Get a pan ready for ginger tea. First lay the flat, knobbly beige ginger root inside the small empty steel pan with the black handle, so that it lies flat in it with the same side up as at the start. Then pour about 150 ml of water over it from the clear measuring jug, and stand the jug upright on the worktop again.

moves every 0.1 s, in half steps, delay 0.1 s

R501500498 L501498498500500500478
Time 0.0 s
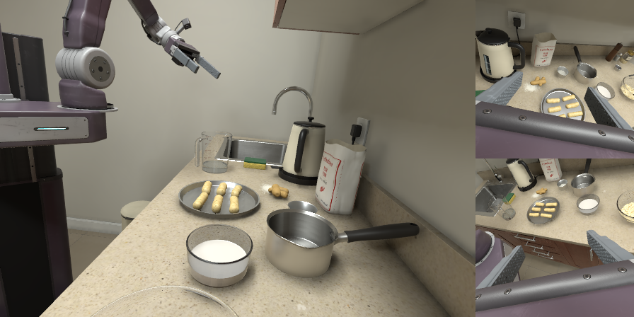C515 R400496343567561541543513411110e327423362 L473489464575550457453494412110e402424441

L505504495
L512514493501500502500
L524528488505502505500
L536540482506502508500
L547554479508502510500
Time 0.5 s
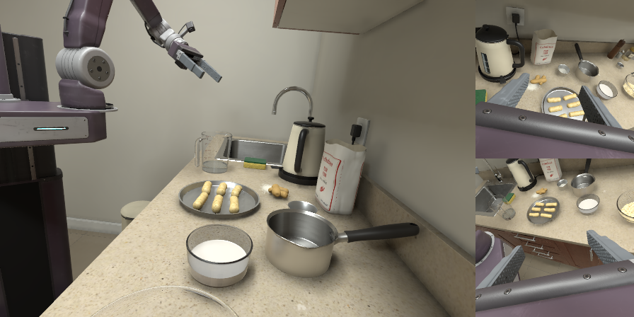C515 R400496343567562541543513411110e327423362 L478495461572554457452494412088e404425442

L558564476510504511500
R499500498 L565572473512504511500
L569574473511504513500
L567574472511502513500
L567574472511502513500
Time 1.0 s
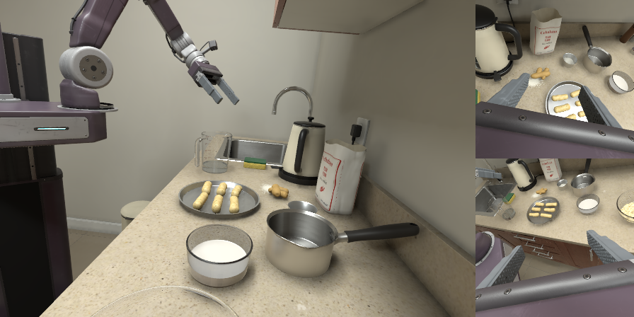C515 R400496343567562541543513411110e327423362 L494512455565564459449496414088e414428447

L567574472511502513500
L567572472512504511500
L565574474512504511500
L565574474511502513500
L565574474511502513500
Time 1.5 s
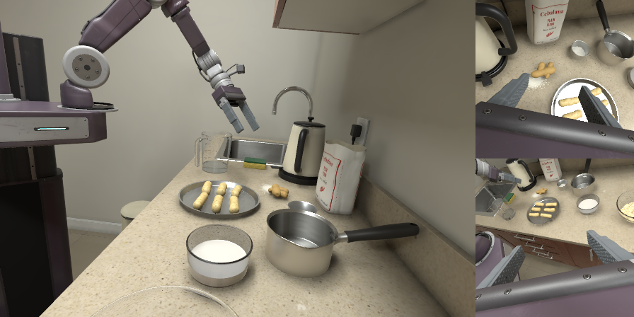C515 R400496343567562541543513411110e327423362 L512533448554576463446498416088e432437449

L563576473512502511500
L559574472512504511500
L554570475512504511500
L544556481508502508500
L531538485505500503500
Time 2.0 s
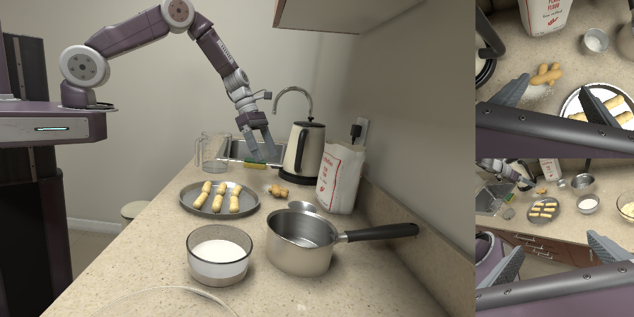C515 R401496343567562541543513411110e327423362 L528553441543585469443499418088e451452447

L519524490506500502500
L512518495503500503500
L507510498
hold
hold
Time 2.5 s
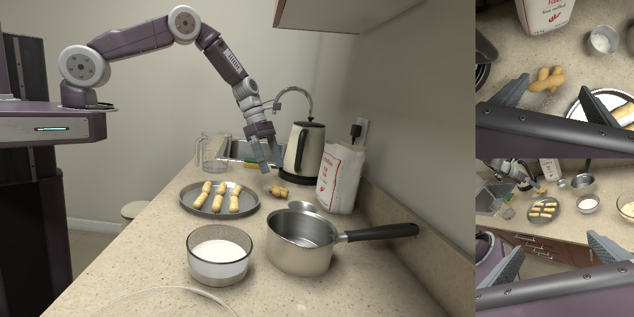C515 R400496343567562541543513411110e327423362 L532559440540587471443499418088e456460445

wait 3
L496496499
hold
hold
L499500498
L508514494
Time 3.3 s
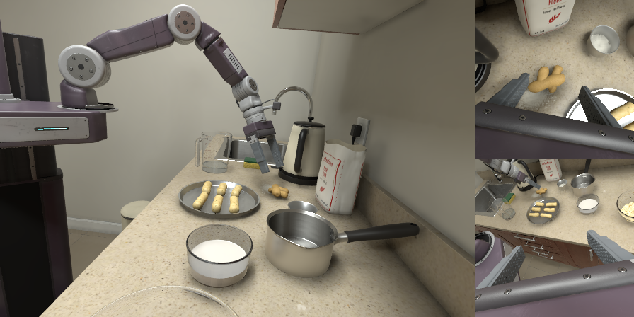C515 R401496343567562541543513411110e327423362 L532558440541587471443500418088e456459445

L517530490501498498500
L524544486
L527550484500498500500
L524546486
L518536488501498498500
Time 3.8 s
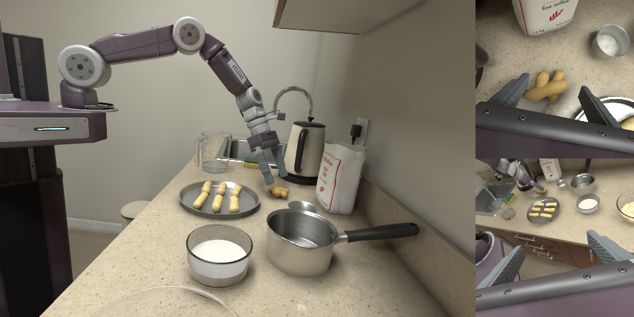C515 R401496343567562541543513411110e327423362 L538569437541587472444499417088e462471443

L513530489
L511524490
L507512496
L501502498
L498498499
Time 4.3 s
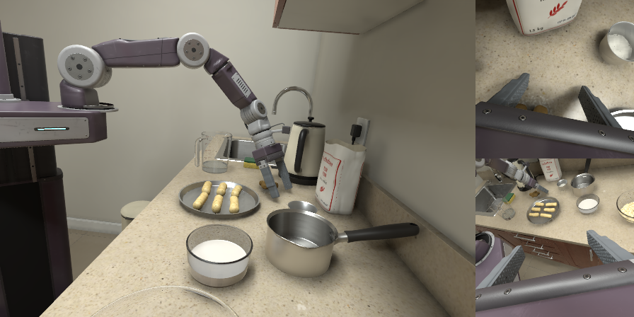C515 R401496343567562541543513411110e327423362 L541576435542587472444500417088e464476442

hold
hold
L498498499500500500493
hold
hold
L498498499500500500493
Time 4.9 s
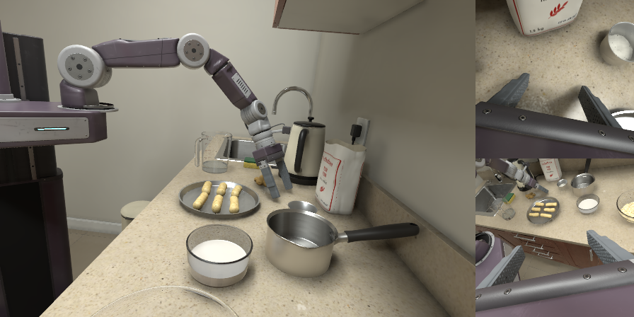C515 R401496343567562541543513411110e327423362 L541576434542586472444500417084e464477442

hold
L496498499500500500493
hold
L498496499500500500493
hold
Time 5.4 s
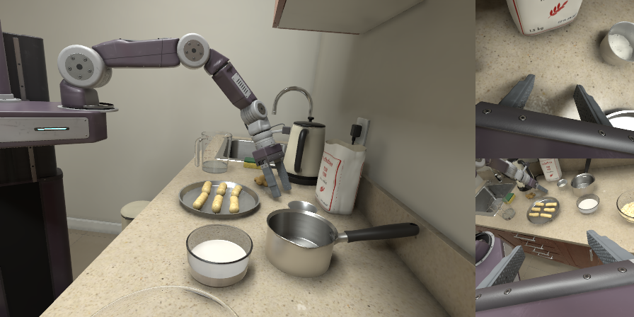C515 R401496343567562541543513411110e327423362 L541576434542587472444500417070e464477442

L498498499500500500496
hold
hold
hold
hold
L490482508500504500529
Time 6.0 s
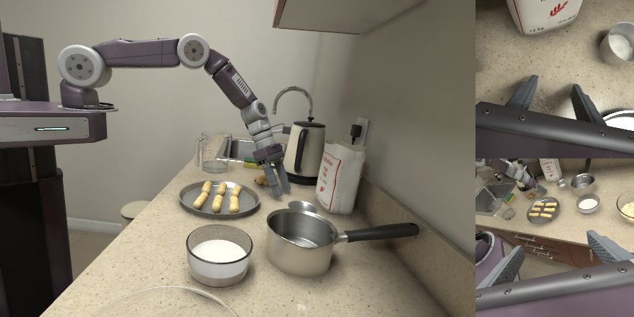C515 R401496343567562541543513411110e327423362 L541576434541587472444500417059e464477442

L481466518500508500500
L466450535500510500500
L453442552502514501500
L445442566502518501500
L443450574500520500500
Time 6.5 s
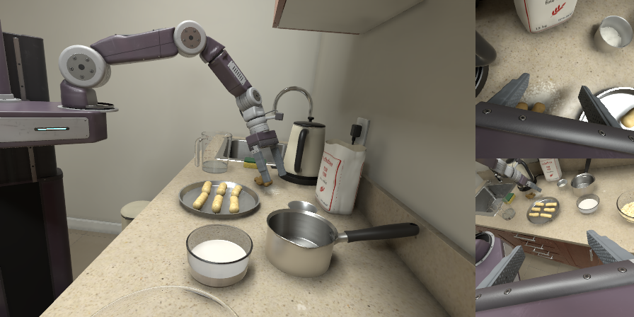C515 R401496343567562541543513411110e327423362 L534565443539587469437501422088e460468447

L445462575500518500500
L449476567499516502500
L462488550499512502500
L477498531
L488502513502502501500
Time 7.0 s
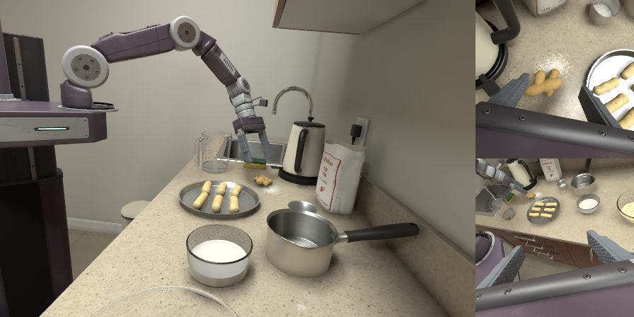C515 R400496343567562541543513411110e327423362 L522558460534586463427500432088e452463458

L495500503
hold
hold
L508516494
L518536488498496499500
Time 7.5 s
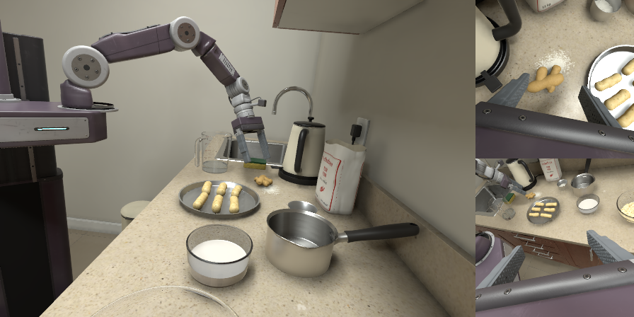C515 R400496343567562541543513411110e327423362 L522560461534587464427501432088e453464459

L525548484498494499500
L527554482500494500500
L523548481
L519540484
L514532485
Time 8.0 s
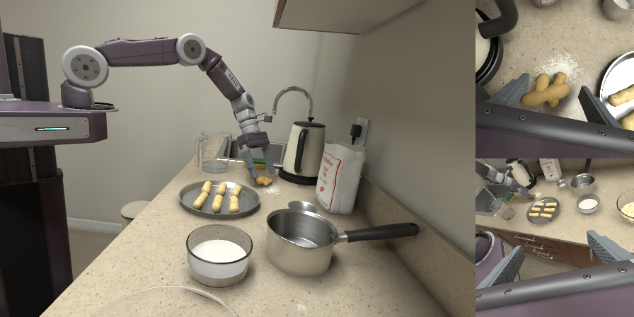C515 R401496343567562541543513411110e327423362 L528572457535587464429499430088e457474458

L510526486
L504516493
L501504498
hold
L498496499500500500493
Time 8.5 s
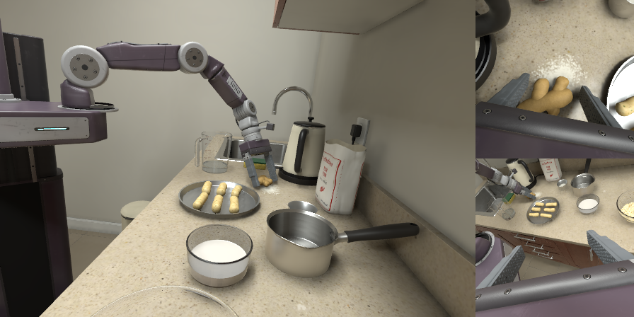C515 R401496343567562541543513411110e327423362 L530577455535587464429500430088e460479457

L499498498
hold
L498498499500500500493
L498498499
L498498499501500498493
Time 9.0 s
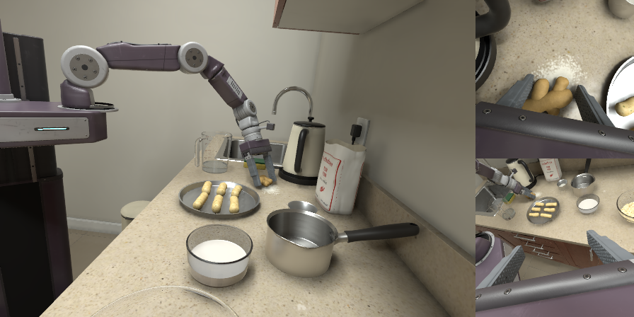C515 R400496343567562541543513411110e327423362 L530577455535587464429500430074e460480457

hold
L498498499500500500493
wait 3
L499498498500500500493
L499498498500500500504
hold
hold
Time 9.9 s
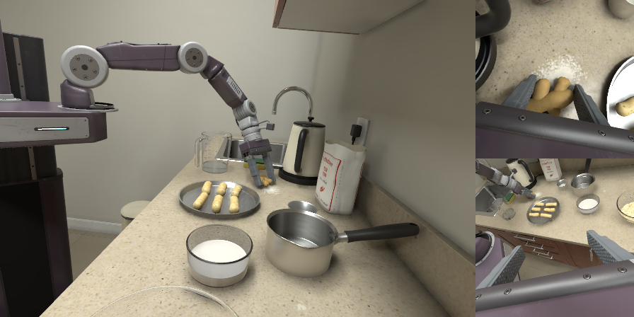C515 R400496343567562541543513411110e327423362 L530577455535587464429500430065e460479457

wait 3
L498484499
L499470498
L500452485
L500438469
L502430447500498500500
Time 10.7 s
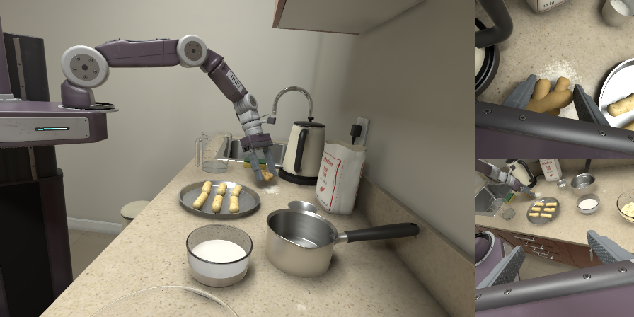C515 R401496343567562541543513411110e327423362 L530568452535587465429500429065e458472455

L505430425500496500500
L507440409500496500500
L509452403498494499500
L510462399498494499500
L508468397500494500500
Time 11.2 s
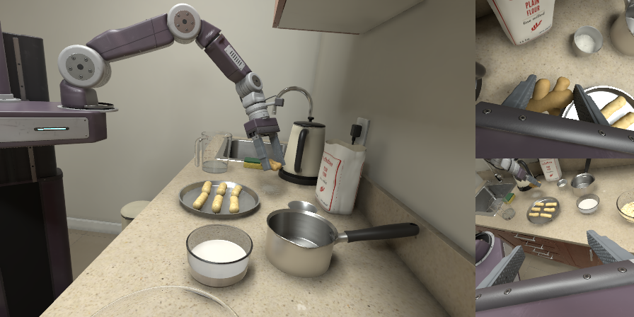C515 R400496343567562541543513411110e327423362 L532555431537587466433500426065e457459443

L509476395500492500500
L509480395498492499500
L509484393498492499500
L509488393500494500500
L509492393500494500500
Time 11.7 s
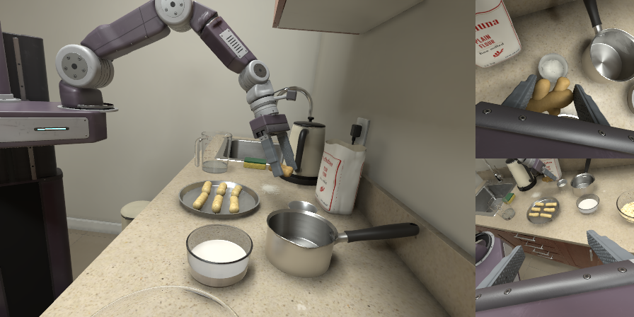C515 R401496343567562541543513411110e327423362 L535550403539587469438500422065e456454427

L509496395498492499500
L509498393498492499500
L509498393498492499500
L508502397
L506504405499496498500
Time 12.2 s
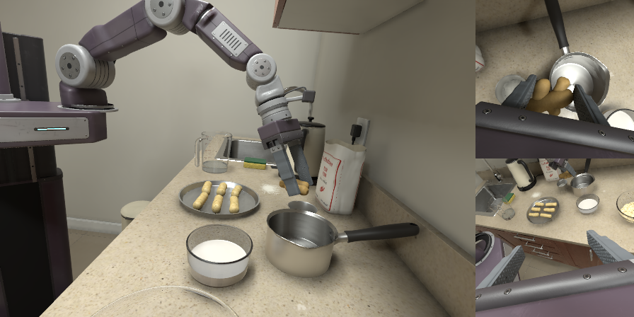C515 R401496342567562541543513411110e327423362 L539550372541587472443500418065e457461408

L505504427
L503502449498498499500
L500502467
L499500479
R498498501 L499500489
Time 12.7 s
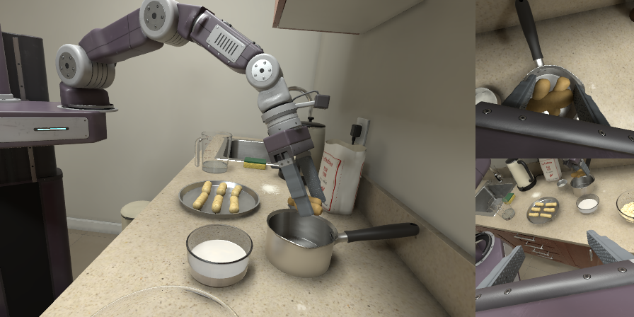C515 R401496342567562541543513411110e327423363 L540552359541587472445500417065e457467401

hold
hold
L498496501
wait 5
L499516504
L503536505502498499500
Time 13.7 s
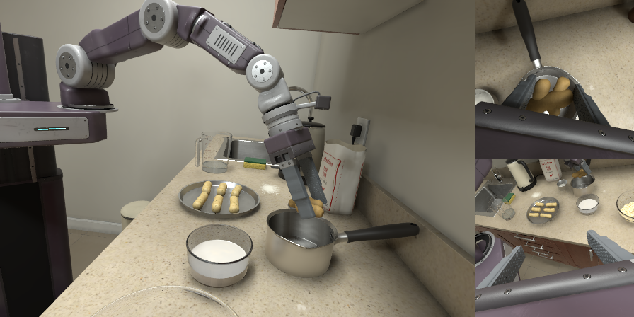C515 R401496342567562541543513411110e327423362 L540552358541587472445499417065e458468400

L503552503
L500556500500500500500
L498558501
L498556501
L496546501
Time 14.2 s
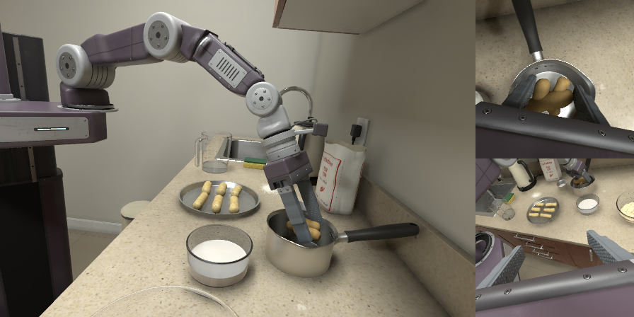C515 R401496342567562541543513411110e327423362 L541565358541587473445500416065e460477399

L498532501
L498522501
L496518501
L498510499
hold
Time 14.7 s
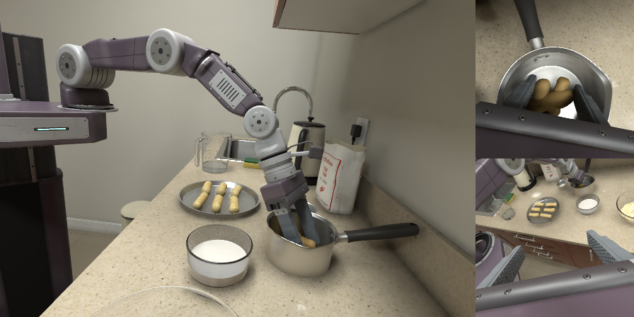C515 R401496342567562541543513411110e327423362 L541575358542587473445500416065e462485399

hold
L496496501
hold
hold
L498496501500500500510
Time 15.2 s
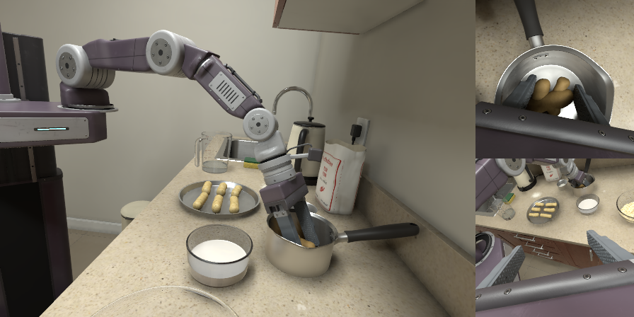C515 R401496342567562541543513411110e327423362 L541576358542587473445500416065e462484399

L498498501500500500508
hold
L498498499
hold
hold
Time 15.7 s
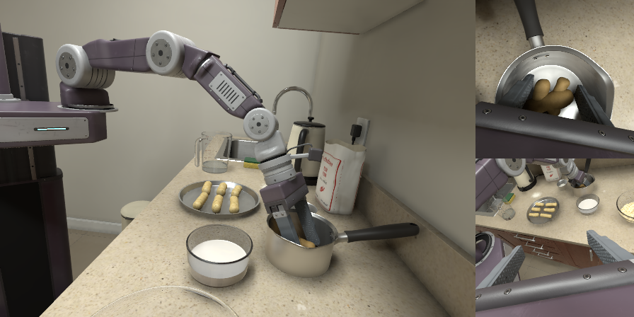C515 R401496342567562541543513411110e327423362 L541576358542587473445500416073e462485399

L496494501
L493478504
L488456507
L483432510
L478414513500500500493
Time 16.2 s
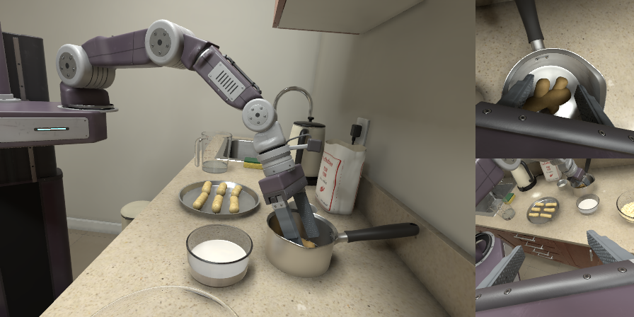C515 R401496342567562541543513411110e327423362 L540570359542587473445500416073e461480399

L474404520
L471402525500502500500
L468404537501502498493
L463408548501502498500
L456414557500504500493
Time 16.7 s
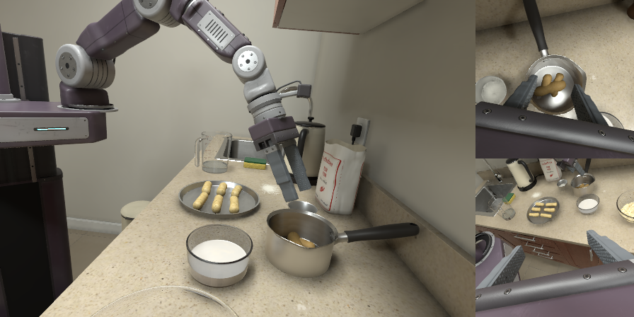C515 R401496342567562541543513411110e327423362 L533545366543586472444501417062e453457404

L451420562500504500500
L447428567500502500493
L446434573500502500500
L442442578500504500493
L441450582501504498500
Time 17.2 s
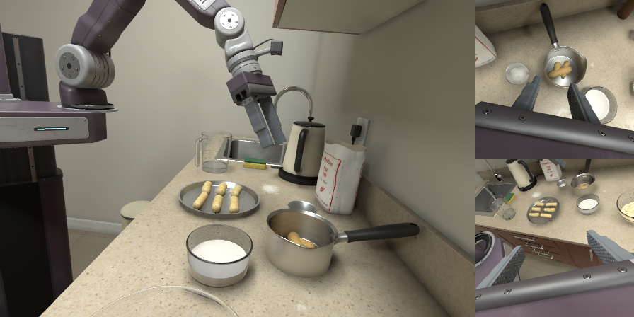C515 R401496342567562541543513411110e327423362 L520525383544585470442501418040e438437416

L439460583501502498493
L438466585502502501500
L438472587502504501497
L437480589
L435488591500502500500
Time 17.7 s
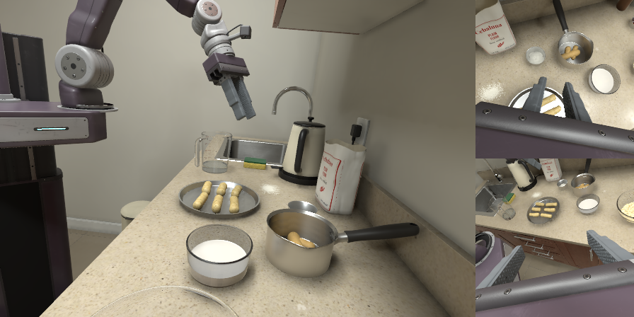C515 R400496343567562541543513411110e327423362 L504516406545584469440502420031e420427426

L435492591500502500500
L437498591500504500500
L437506591502504501500
L437512589502502501500
L439518590500502500500
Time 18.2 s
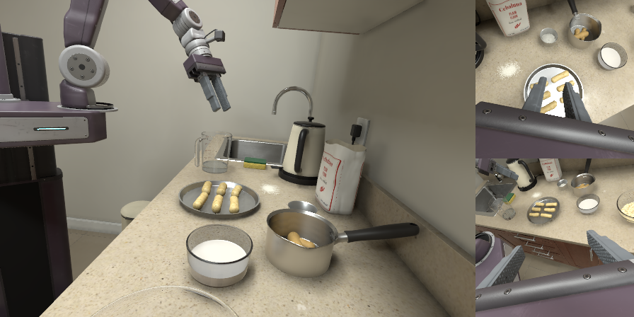C515 R400496343567562541543513411110e327423362 L487515430545583467438502421031e408424431

L439524590500504500500
L442530588
L442538586502502499500
L443546584502502499500
L446552581502502501500
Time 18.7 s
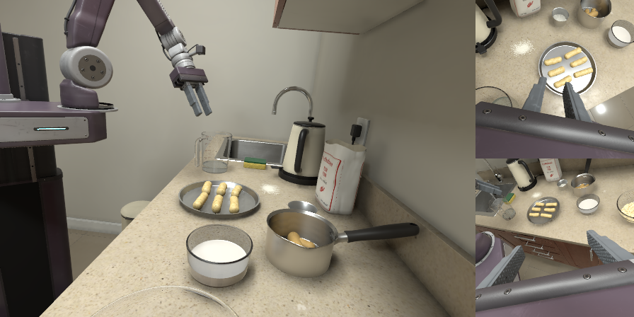C515 R400496343567561541543513411110e327423362 L472522453546581465436503423031e408425439

L449558578502504501500
L454562573
L461562564500502500500
L472550544
L483534525
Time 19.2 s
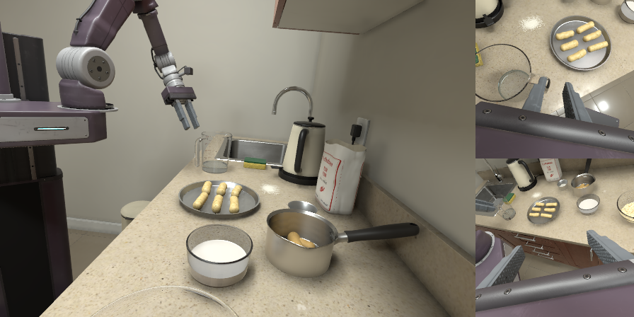C515 R400496343567562541543513411110e327423362 L460538472547580463435503424031e412432459

L490522514
L491518510502500501500
L491516510
L494516509
L497510505
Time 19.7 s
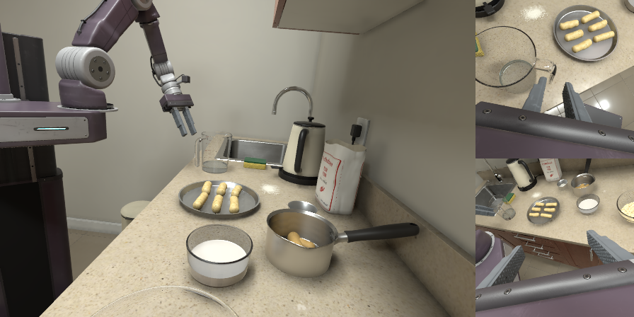C515 R400496343567562541543513411110e327423362 L457544476546581464434504425031e412437467

hold
L499498498
hold
hold
hold
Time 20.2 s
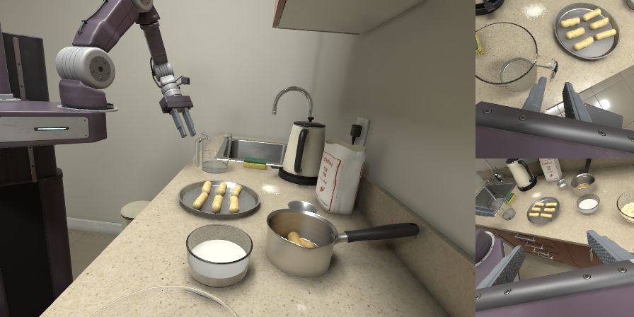C515 R400496343567562541543513411110e327423362 L457545476546581464434504425031e412437467

L501500496500502500500
hold
L501500496
L501498496
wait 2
L511518490
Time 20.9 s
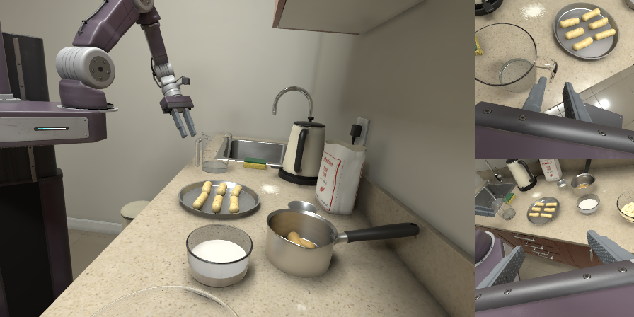C515 R400496343567562541543513411110e327423362 L458545476546581463434504425031e412437467

L521538483
L529552477
L532554473
L527548474
L522540479
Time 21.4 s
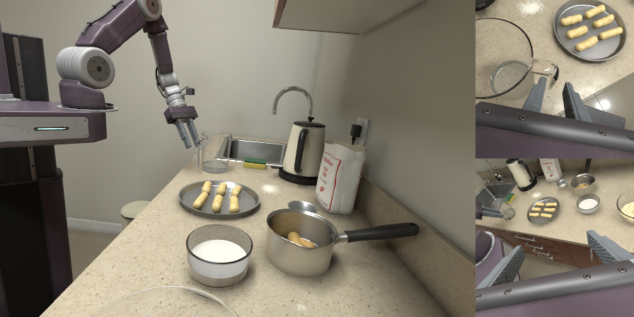C515 R400496343567562541543513411110e327423362 L463555472546581463434503425031e419443471

L517532484
L514524487
L508512492
hold
hold
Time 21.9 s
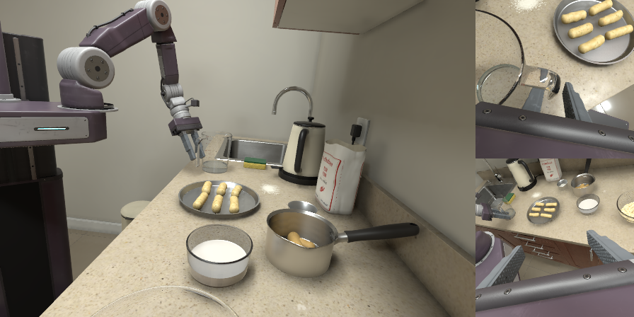C515 R400496343567562541543513411110e327423362 L468563468546581463434503425031e425448474

L499498498502500499469
hold
hold
hold
hold
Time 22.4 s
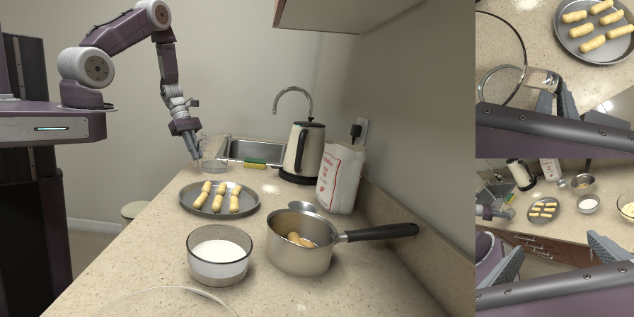C515 R400496343567562541543513411110e327423362 L468563468546581464434504425010e425448474

hold
L501482496
L504462493
L510434478
L518414461501498498500
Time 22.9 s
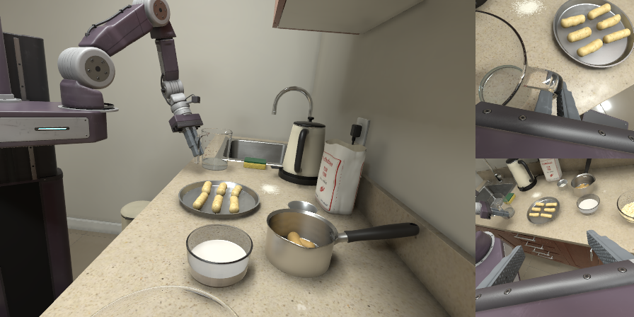C515 R401496343567562541543513411110e327423362 L469558467546581464434504425010e424445471

L531410446501498498500
L540418434501498498500
L549430424499494498500
L554440419499492496500
L558450414499492498500
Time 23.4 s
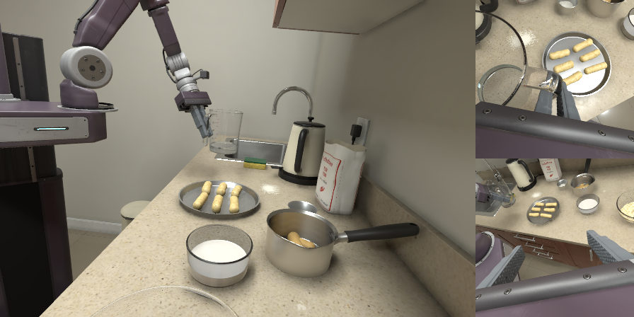C515 R400496343567562541543513411110e327423362 L479538451547582466437503422010e420431451

L555458409496492499500
L548462403493492502500
L537464396488492505500
L528464392481492508500
L522466390479492511500
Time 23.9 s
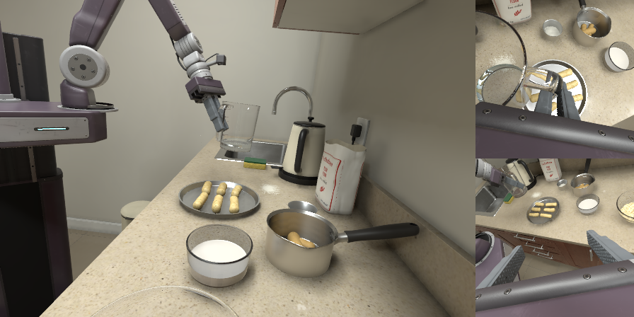C515 R401496343567562541543513411110e327423362 L491528425545582464444495417010e418427436

L521468390479492511500
L521470388477492510500
L523474386474494512500
L523478386476494512500
L525480389477492510500
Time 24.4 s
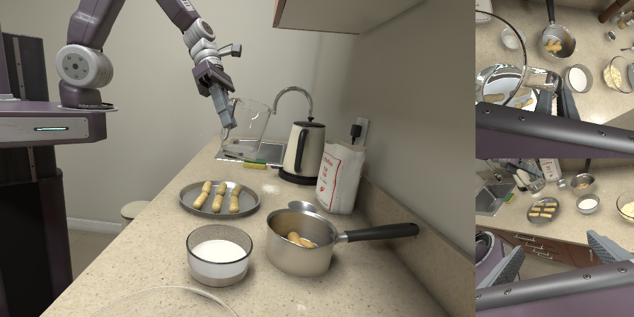C515 R400496343567562541543513411110e327423362 L497521395538578449452470418010e421427428

L527480387475492510500
L529484388474492512500
L531486388474492512500
L533488389475492510500
L535492391475490510500
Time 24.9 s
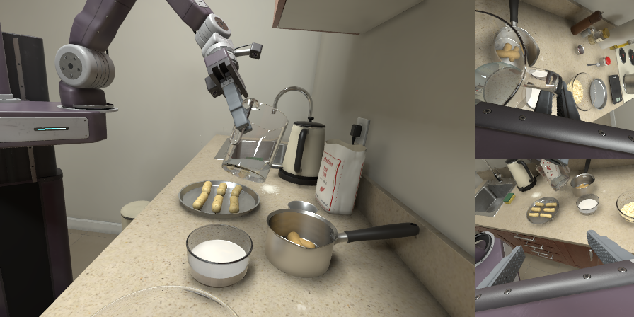C515 R401496342567562541543513411110e327423362 L506517362532567433464444426010e433434418

L535496391475490510500
L537498392475492510500
L538502394475492510500
L539508399477492508500
L538514409482494506500
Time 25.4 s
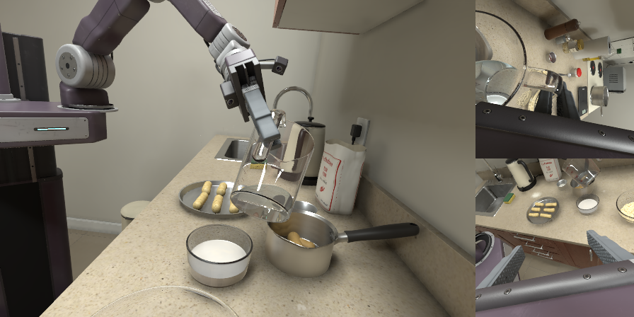C515 R401496342567562541543513411110e327423362 L515518335531555422474426438010e443443409

L534516424489496503500
L525512451
L515508475498498499500
L510506486
L507504487
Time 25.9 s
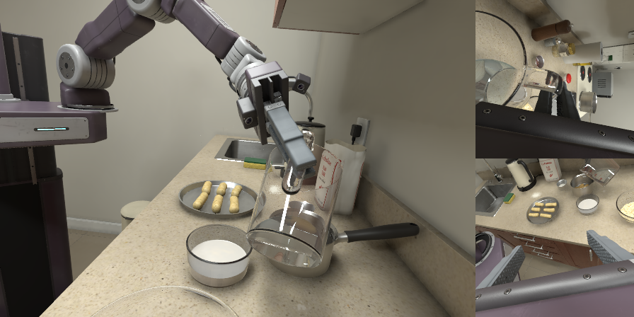C515 R401496342567562541543513411110e327423363 L522522319531550419478421443010e450456400

L504502491
hold
hold
hold
hold
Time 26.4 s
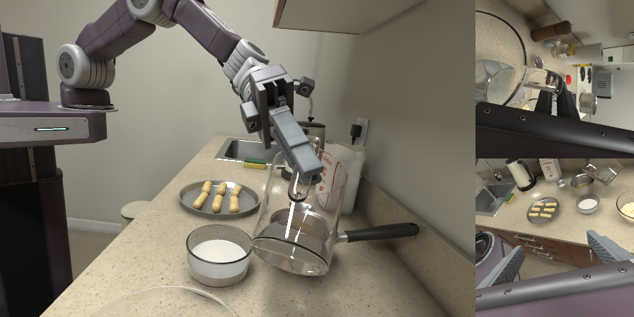C515 R401496342567562541543513411110e327423362 L523522318531550419478421443010e451458399

hold
L497496503
L495496505
L495496505
hold
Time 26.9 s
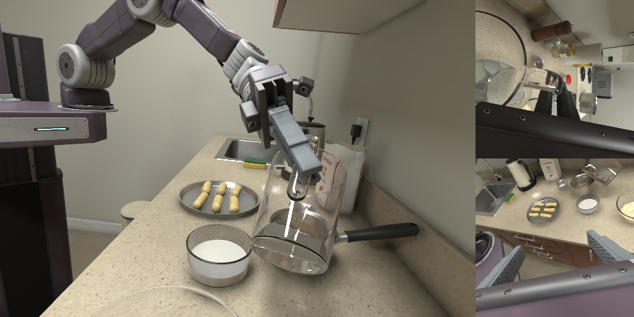C515 R401496342567562541543513411110e327423362 L523522318531550419478421443010e451458399

hold
hold
hold
hold
hold
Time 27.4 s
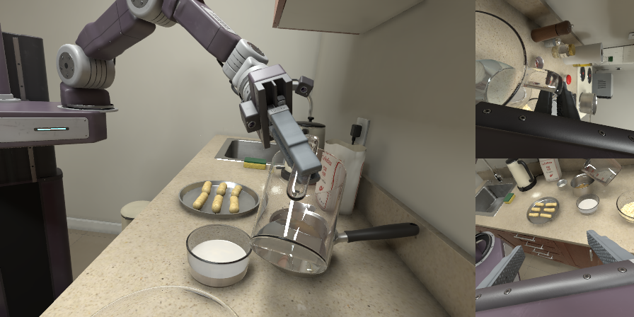C515 R401496342567562541543513411110e327423362 L523522318531550419478421443010e451458399

hold
hold
L500494508491500502500
L502492517482500506500
L505492522480500507500
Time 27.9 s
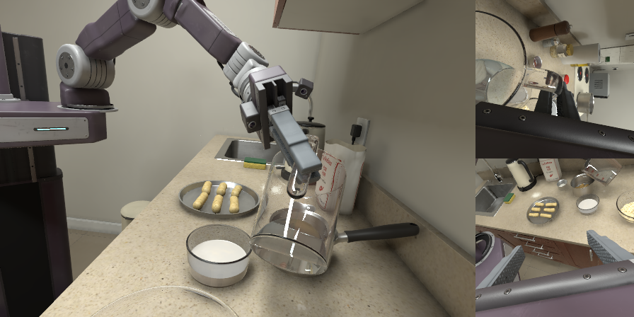C515 R401496342567562541543513411110e327423362 L523522319530546417479418447010e452458400

L505494520482500506500
L504494518486500505500
L501494513490500506500
L499494510491500504500
L499494510491500502500
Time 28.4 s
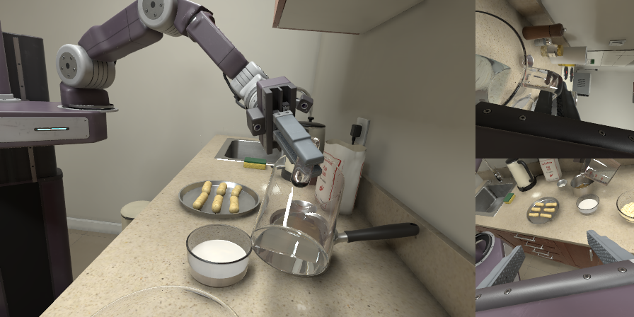C515 R401496342567562541543513411110e327423362 L525521323528535411484410460010e456462403

L499496510491500502500
L501496513493500504500
L501494513491500504500
L501492511491500502500
L501494511491500502500
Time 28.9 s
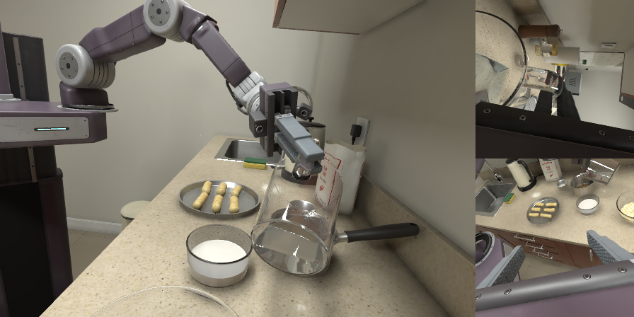C515 R401496342567562541543513411110e327423362 L526521326527528408487406468010e458464406

L501494511491500504500
L501492513491500504500
L499490512493500504500
L501490513493500502500
L501490511491500502500
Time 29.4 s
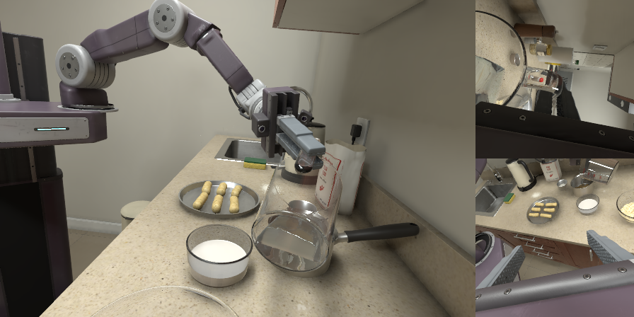C515 R401496342567562541543513411110e327423362 L527519329526521406491403476010e460467408

L501492511491500504500
L501490513491500504500
L501488513491500502500
L501488513491498502500
L501488513491500504500
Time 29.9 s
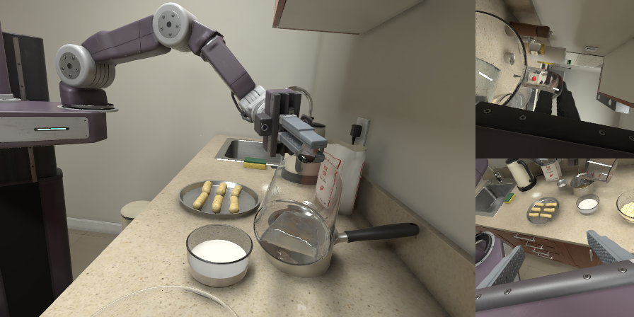C515 R401496342567562541543513411110e327423362 L528517332526514404494401484010e461469410

L502488515489500503500
L504486516489500503500
L504486518488500505500
L505484522484500506500
L506484524482500506500
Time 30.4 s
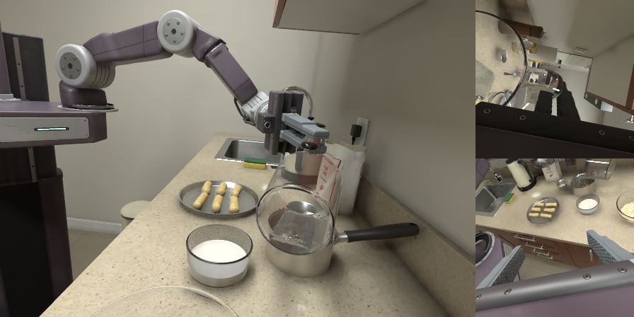C515 R401496342567562541543513411110e327423362 L530515336525506403498400494010e463472412

L506486524484500506500
L505486522486500505500
L500490515491500502500
L498496506496500501500
hold
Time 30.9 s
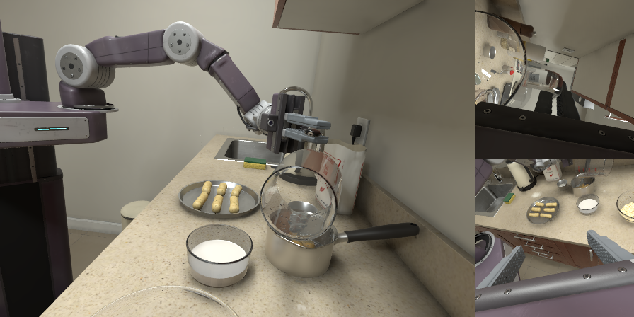C515 R401496343567562541543513411110e327423362 L532513341525495403502400506010e465476415

L496496499
hold
hold
hold
L494494498
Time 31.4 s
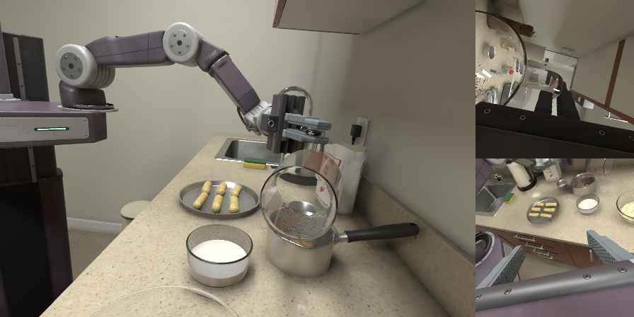C515 R401496342567562541543513411110e327423362 L532513341525495403502400506010e465477415

hold
hold
hold
hold
hold
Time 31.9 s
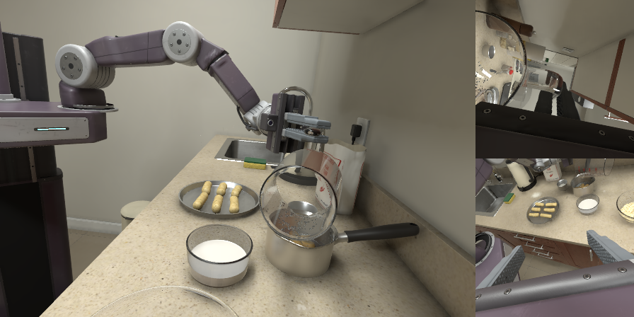C515 R401496342567562541543513411110e327423362 L532512341525495403502400506010e465476415

hold
hold
hold
hold
L495500495504500499500
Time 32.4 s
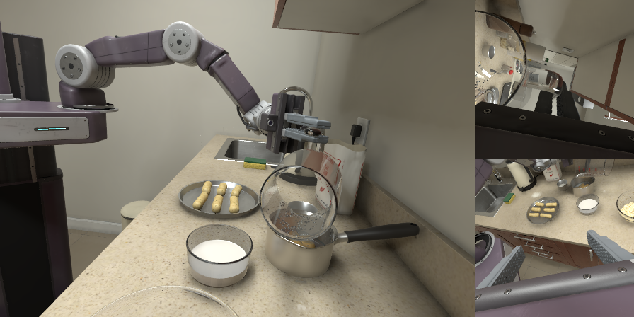C515 R401496342567562541543513411110e327423362 L532512341525495403502400506009e465476415

L492502490509500496500
L489504485510500494500
L487506480512500495500
L485512469520500493500
L481518462527500491500
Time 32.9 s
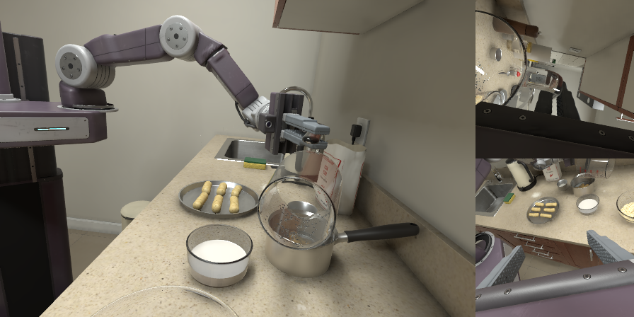C515 R401496342567562541543513411110e327423362 L530515336525505403498400494009e463472412

L478522457532500488500
L479522455535500486500
L478516457535500486500
L479510461535500486500
L480506464535500486500
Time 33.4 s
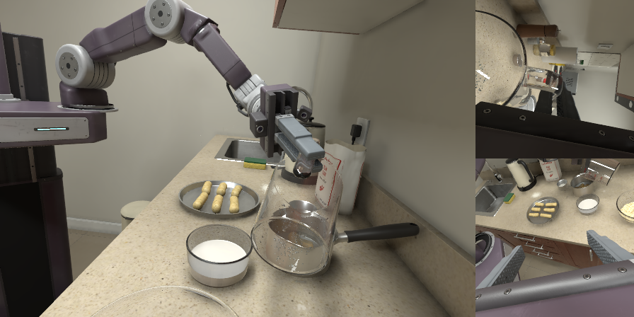C515 R401496342567562541543513411110e327423362 L526521325527529408487407466009e458465406

L481502468535500486500
L478494490528500489500
L472486520523500492500
L462480558519502492500
L454476587517504492500
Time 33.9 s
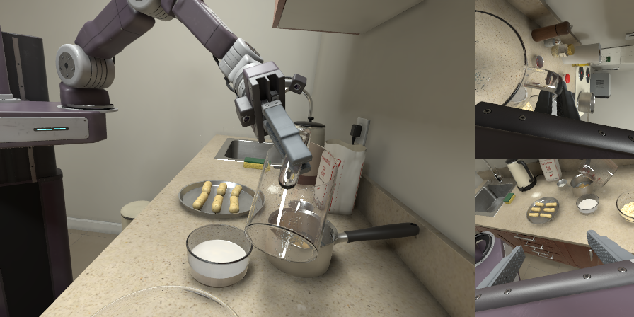C515 R401496342567562541543513411110e327423362 L520520324531550419478421443009e450454402

L455482602519506492500
L458488607523506492500
L460494607525508490500
L460500607527508491500
L462502608527508491500
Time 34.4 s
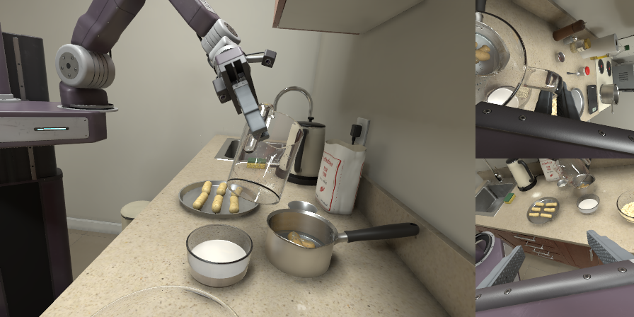C515 R401496343567562541543513411110e327423362 L509517351533562428468436430009e438438413

L463504610526508488500
L465506611526510488500
L467510611526508488500
L469512610526508488500
L471514610526508488500
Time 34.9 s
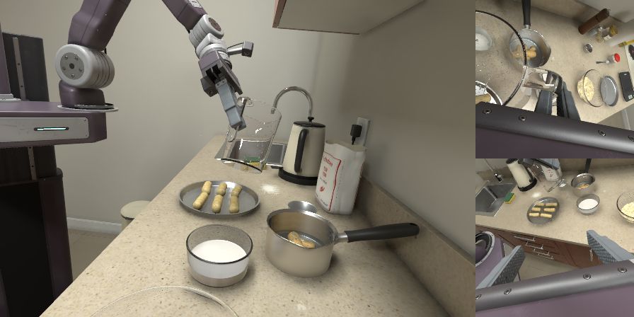C515 R401496343567562541543513411110e327423362 L501519380537573442457458420009e427430423

L473518611526508488500
L473520611526508488500
L475522611526506488500
L477524612524506488500
L478526610524508486500
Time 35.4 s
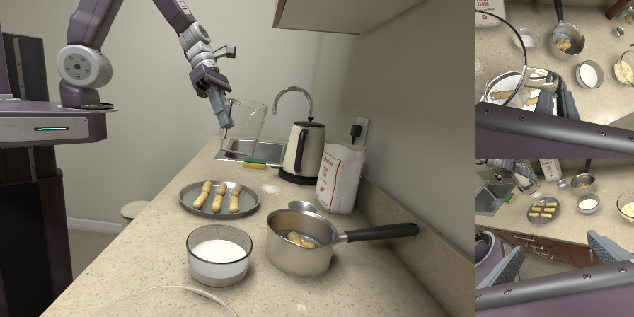C515 R401496343567562541543513411110e327423362 L494524410542579456448482417009e419426430

L476528609524508488500
L472530606521506489500
L465530602517508490500
L456532598510508492500
L447534592507508498500
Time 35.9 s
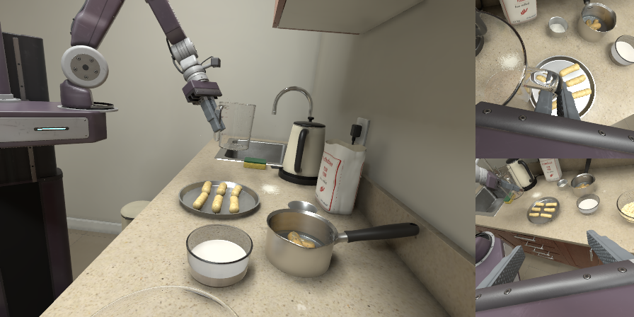C515 R401496343567562541543513411110e327423362 L487531438549581466440502420009e418427439

L442540586504508501500
L444548580502508501500
L447560575502508501500
L453568568
L463572554502502501500
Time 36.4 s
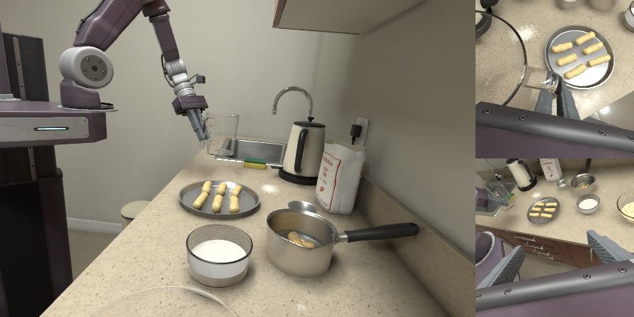C515 R400496343567561541543513411110e327423362 L473545460546581464435504425009e420433456

L473572540
L483560527
L490546516
L494532507
L498522499
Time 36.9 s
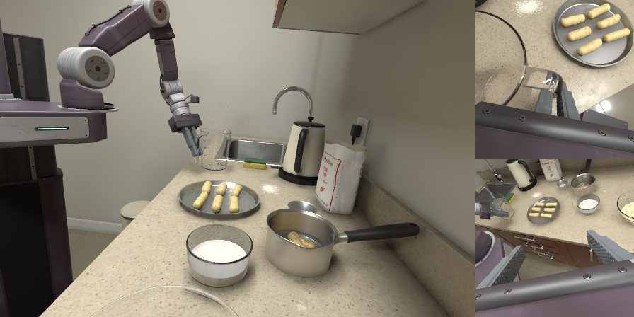C515 R400496343567562541543513411110e327423362 L467561468546581463434503425009e424446472

L499510498
hold
hold
L501498498
hold
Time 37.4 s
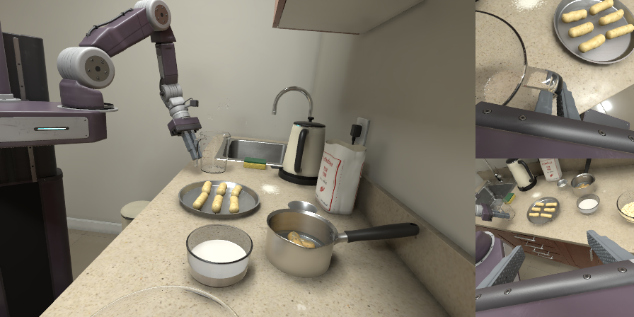C515 R400496343567562541543513411110e327423362 L467563468546581464434504425009e424448474

hold
L501498498
L505500497
hold
hold
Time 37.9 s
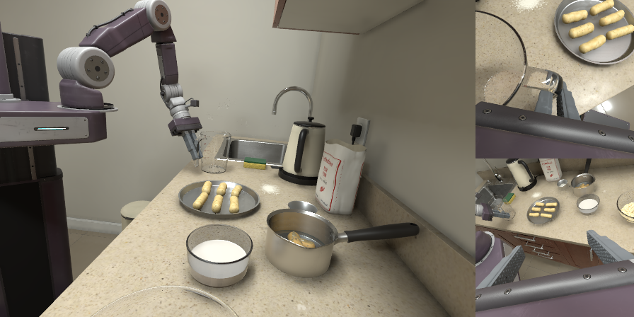C515 R400496343567562541543513411110e327423362 L468563468546581464434504425009e425448474

L501500496500502500521
hold
hold
hold
hold
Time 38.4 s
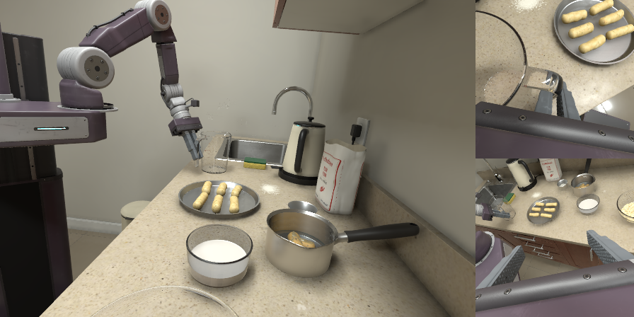C515 R400496343567562541543513411110e327423362 L468563468546581464434504425009e425448474

hold
hold
hold
hold
hold
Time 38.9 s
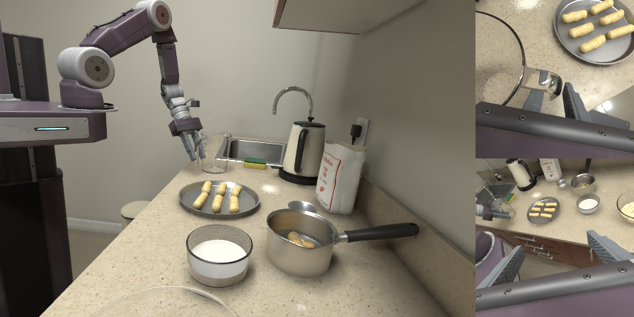C515 R400496343567562541543513411110e327423362 L468563468546581464434504425030e425448474

hold
L493490502
L485476509
L478458515
L470446519
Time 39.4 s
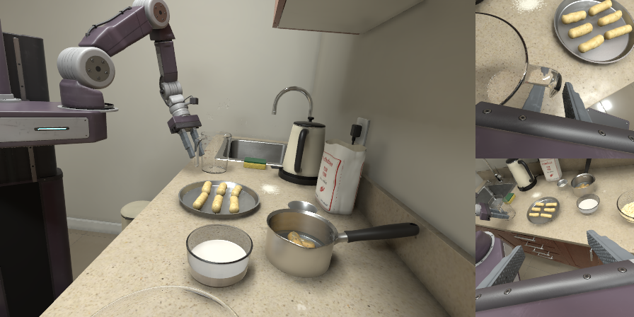C515 R401496343567562541543513411110e327423362 L466560470546581464434504425030e423447473

L468440521
L473436518
L483430510
L493426502500500500540
L499436498500500500540
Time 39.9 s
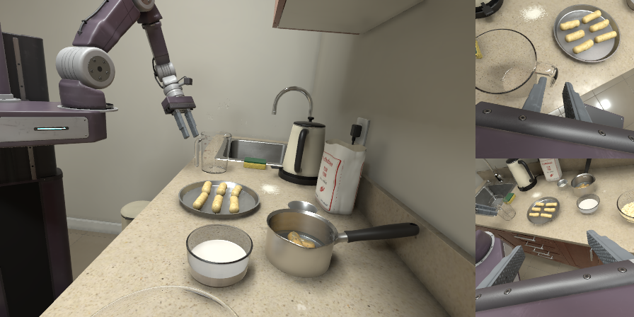C515 R400496343567562541543513411110e327423362 L460543475546581464434504425030e414437466

L501452496498500499540
L501472496498500499511
L501488498
hold
hold
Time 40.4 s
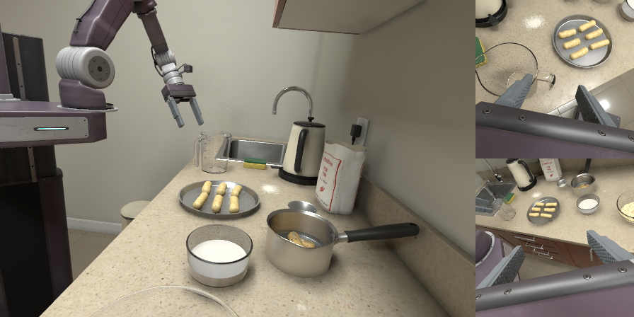C515 R400496343567562541543513411110e327423362 L460534474546581464434504425077e411432459

hold
hold
hold
hold
hold
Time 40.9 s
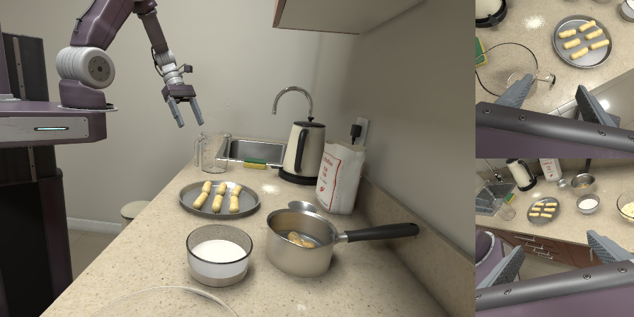C515 R400496343567562541543513411110e327423362 L460534474546581464434504425077e411432460

hold
hold
hold
hold
hold
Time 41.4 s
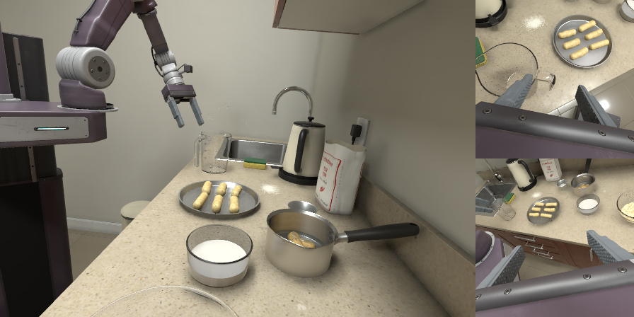C515 R400496343567562541543513411110e327423362 L460534474546581464434504425077e411432460

hold
hold
hold
hold
hold
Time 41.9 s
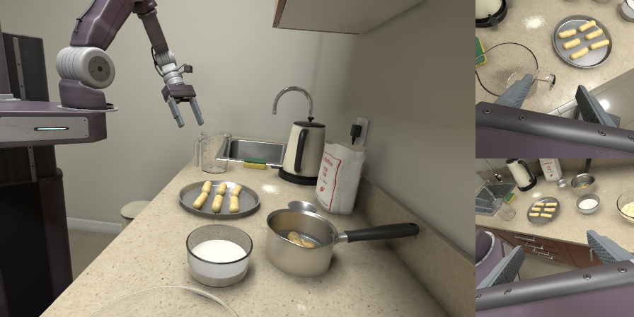C515 R400496343567562541543513411110e327423362 L460534474546581464434504425077e411432460

done
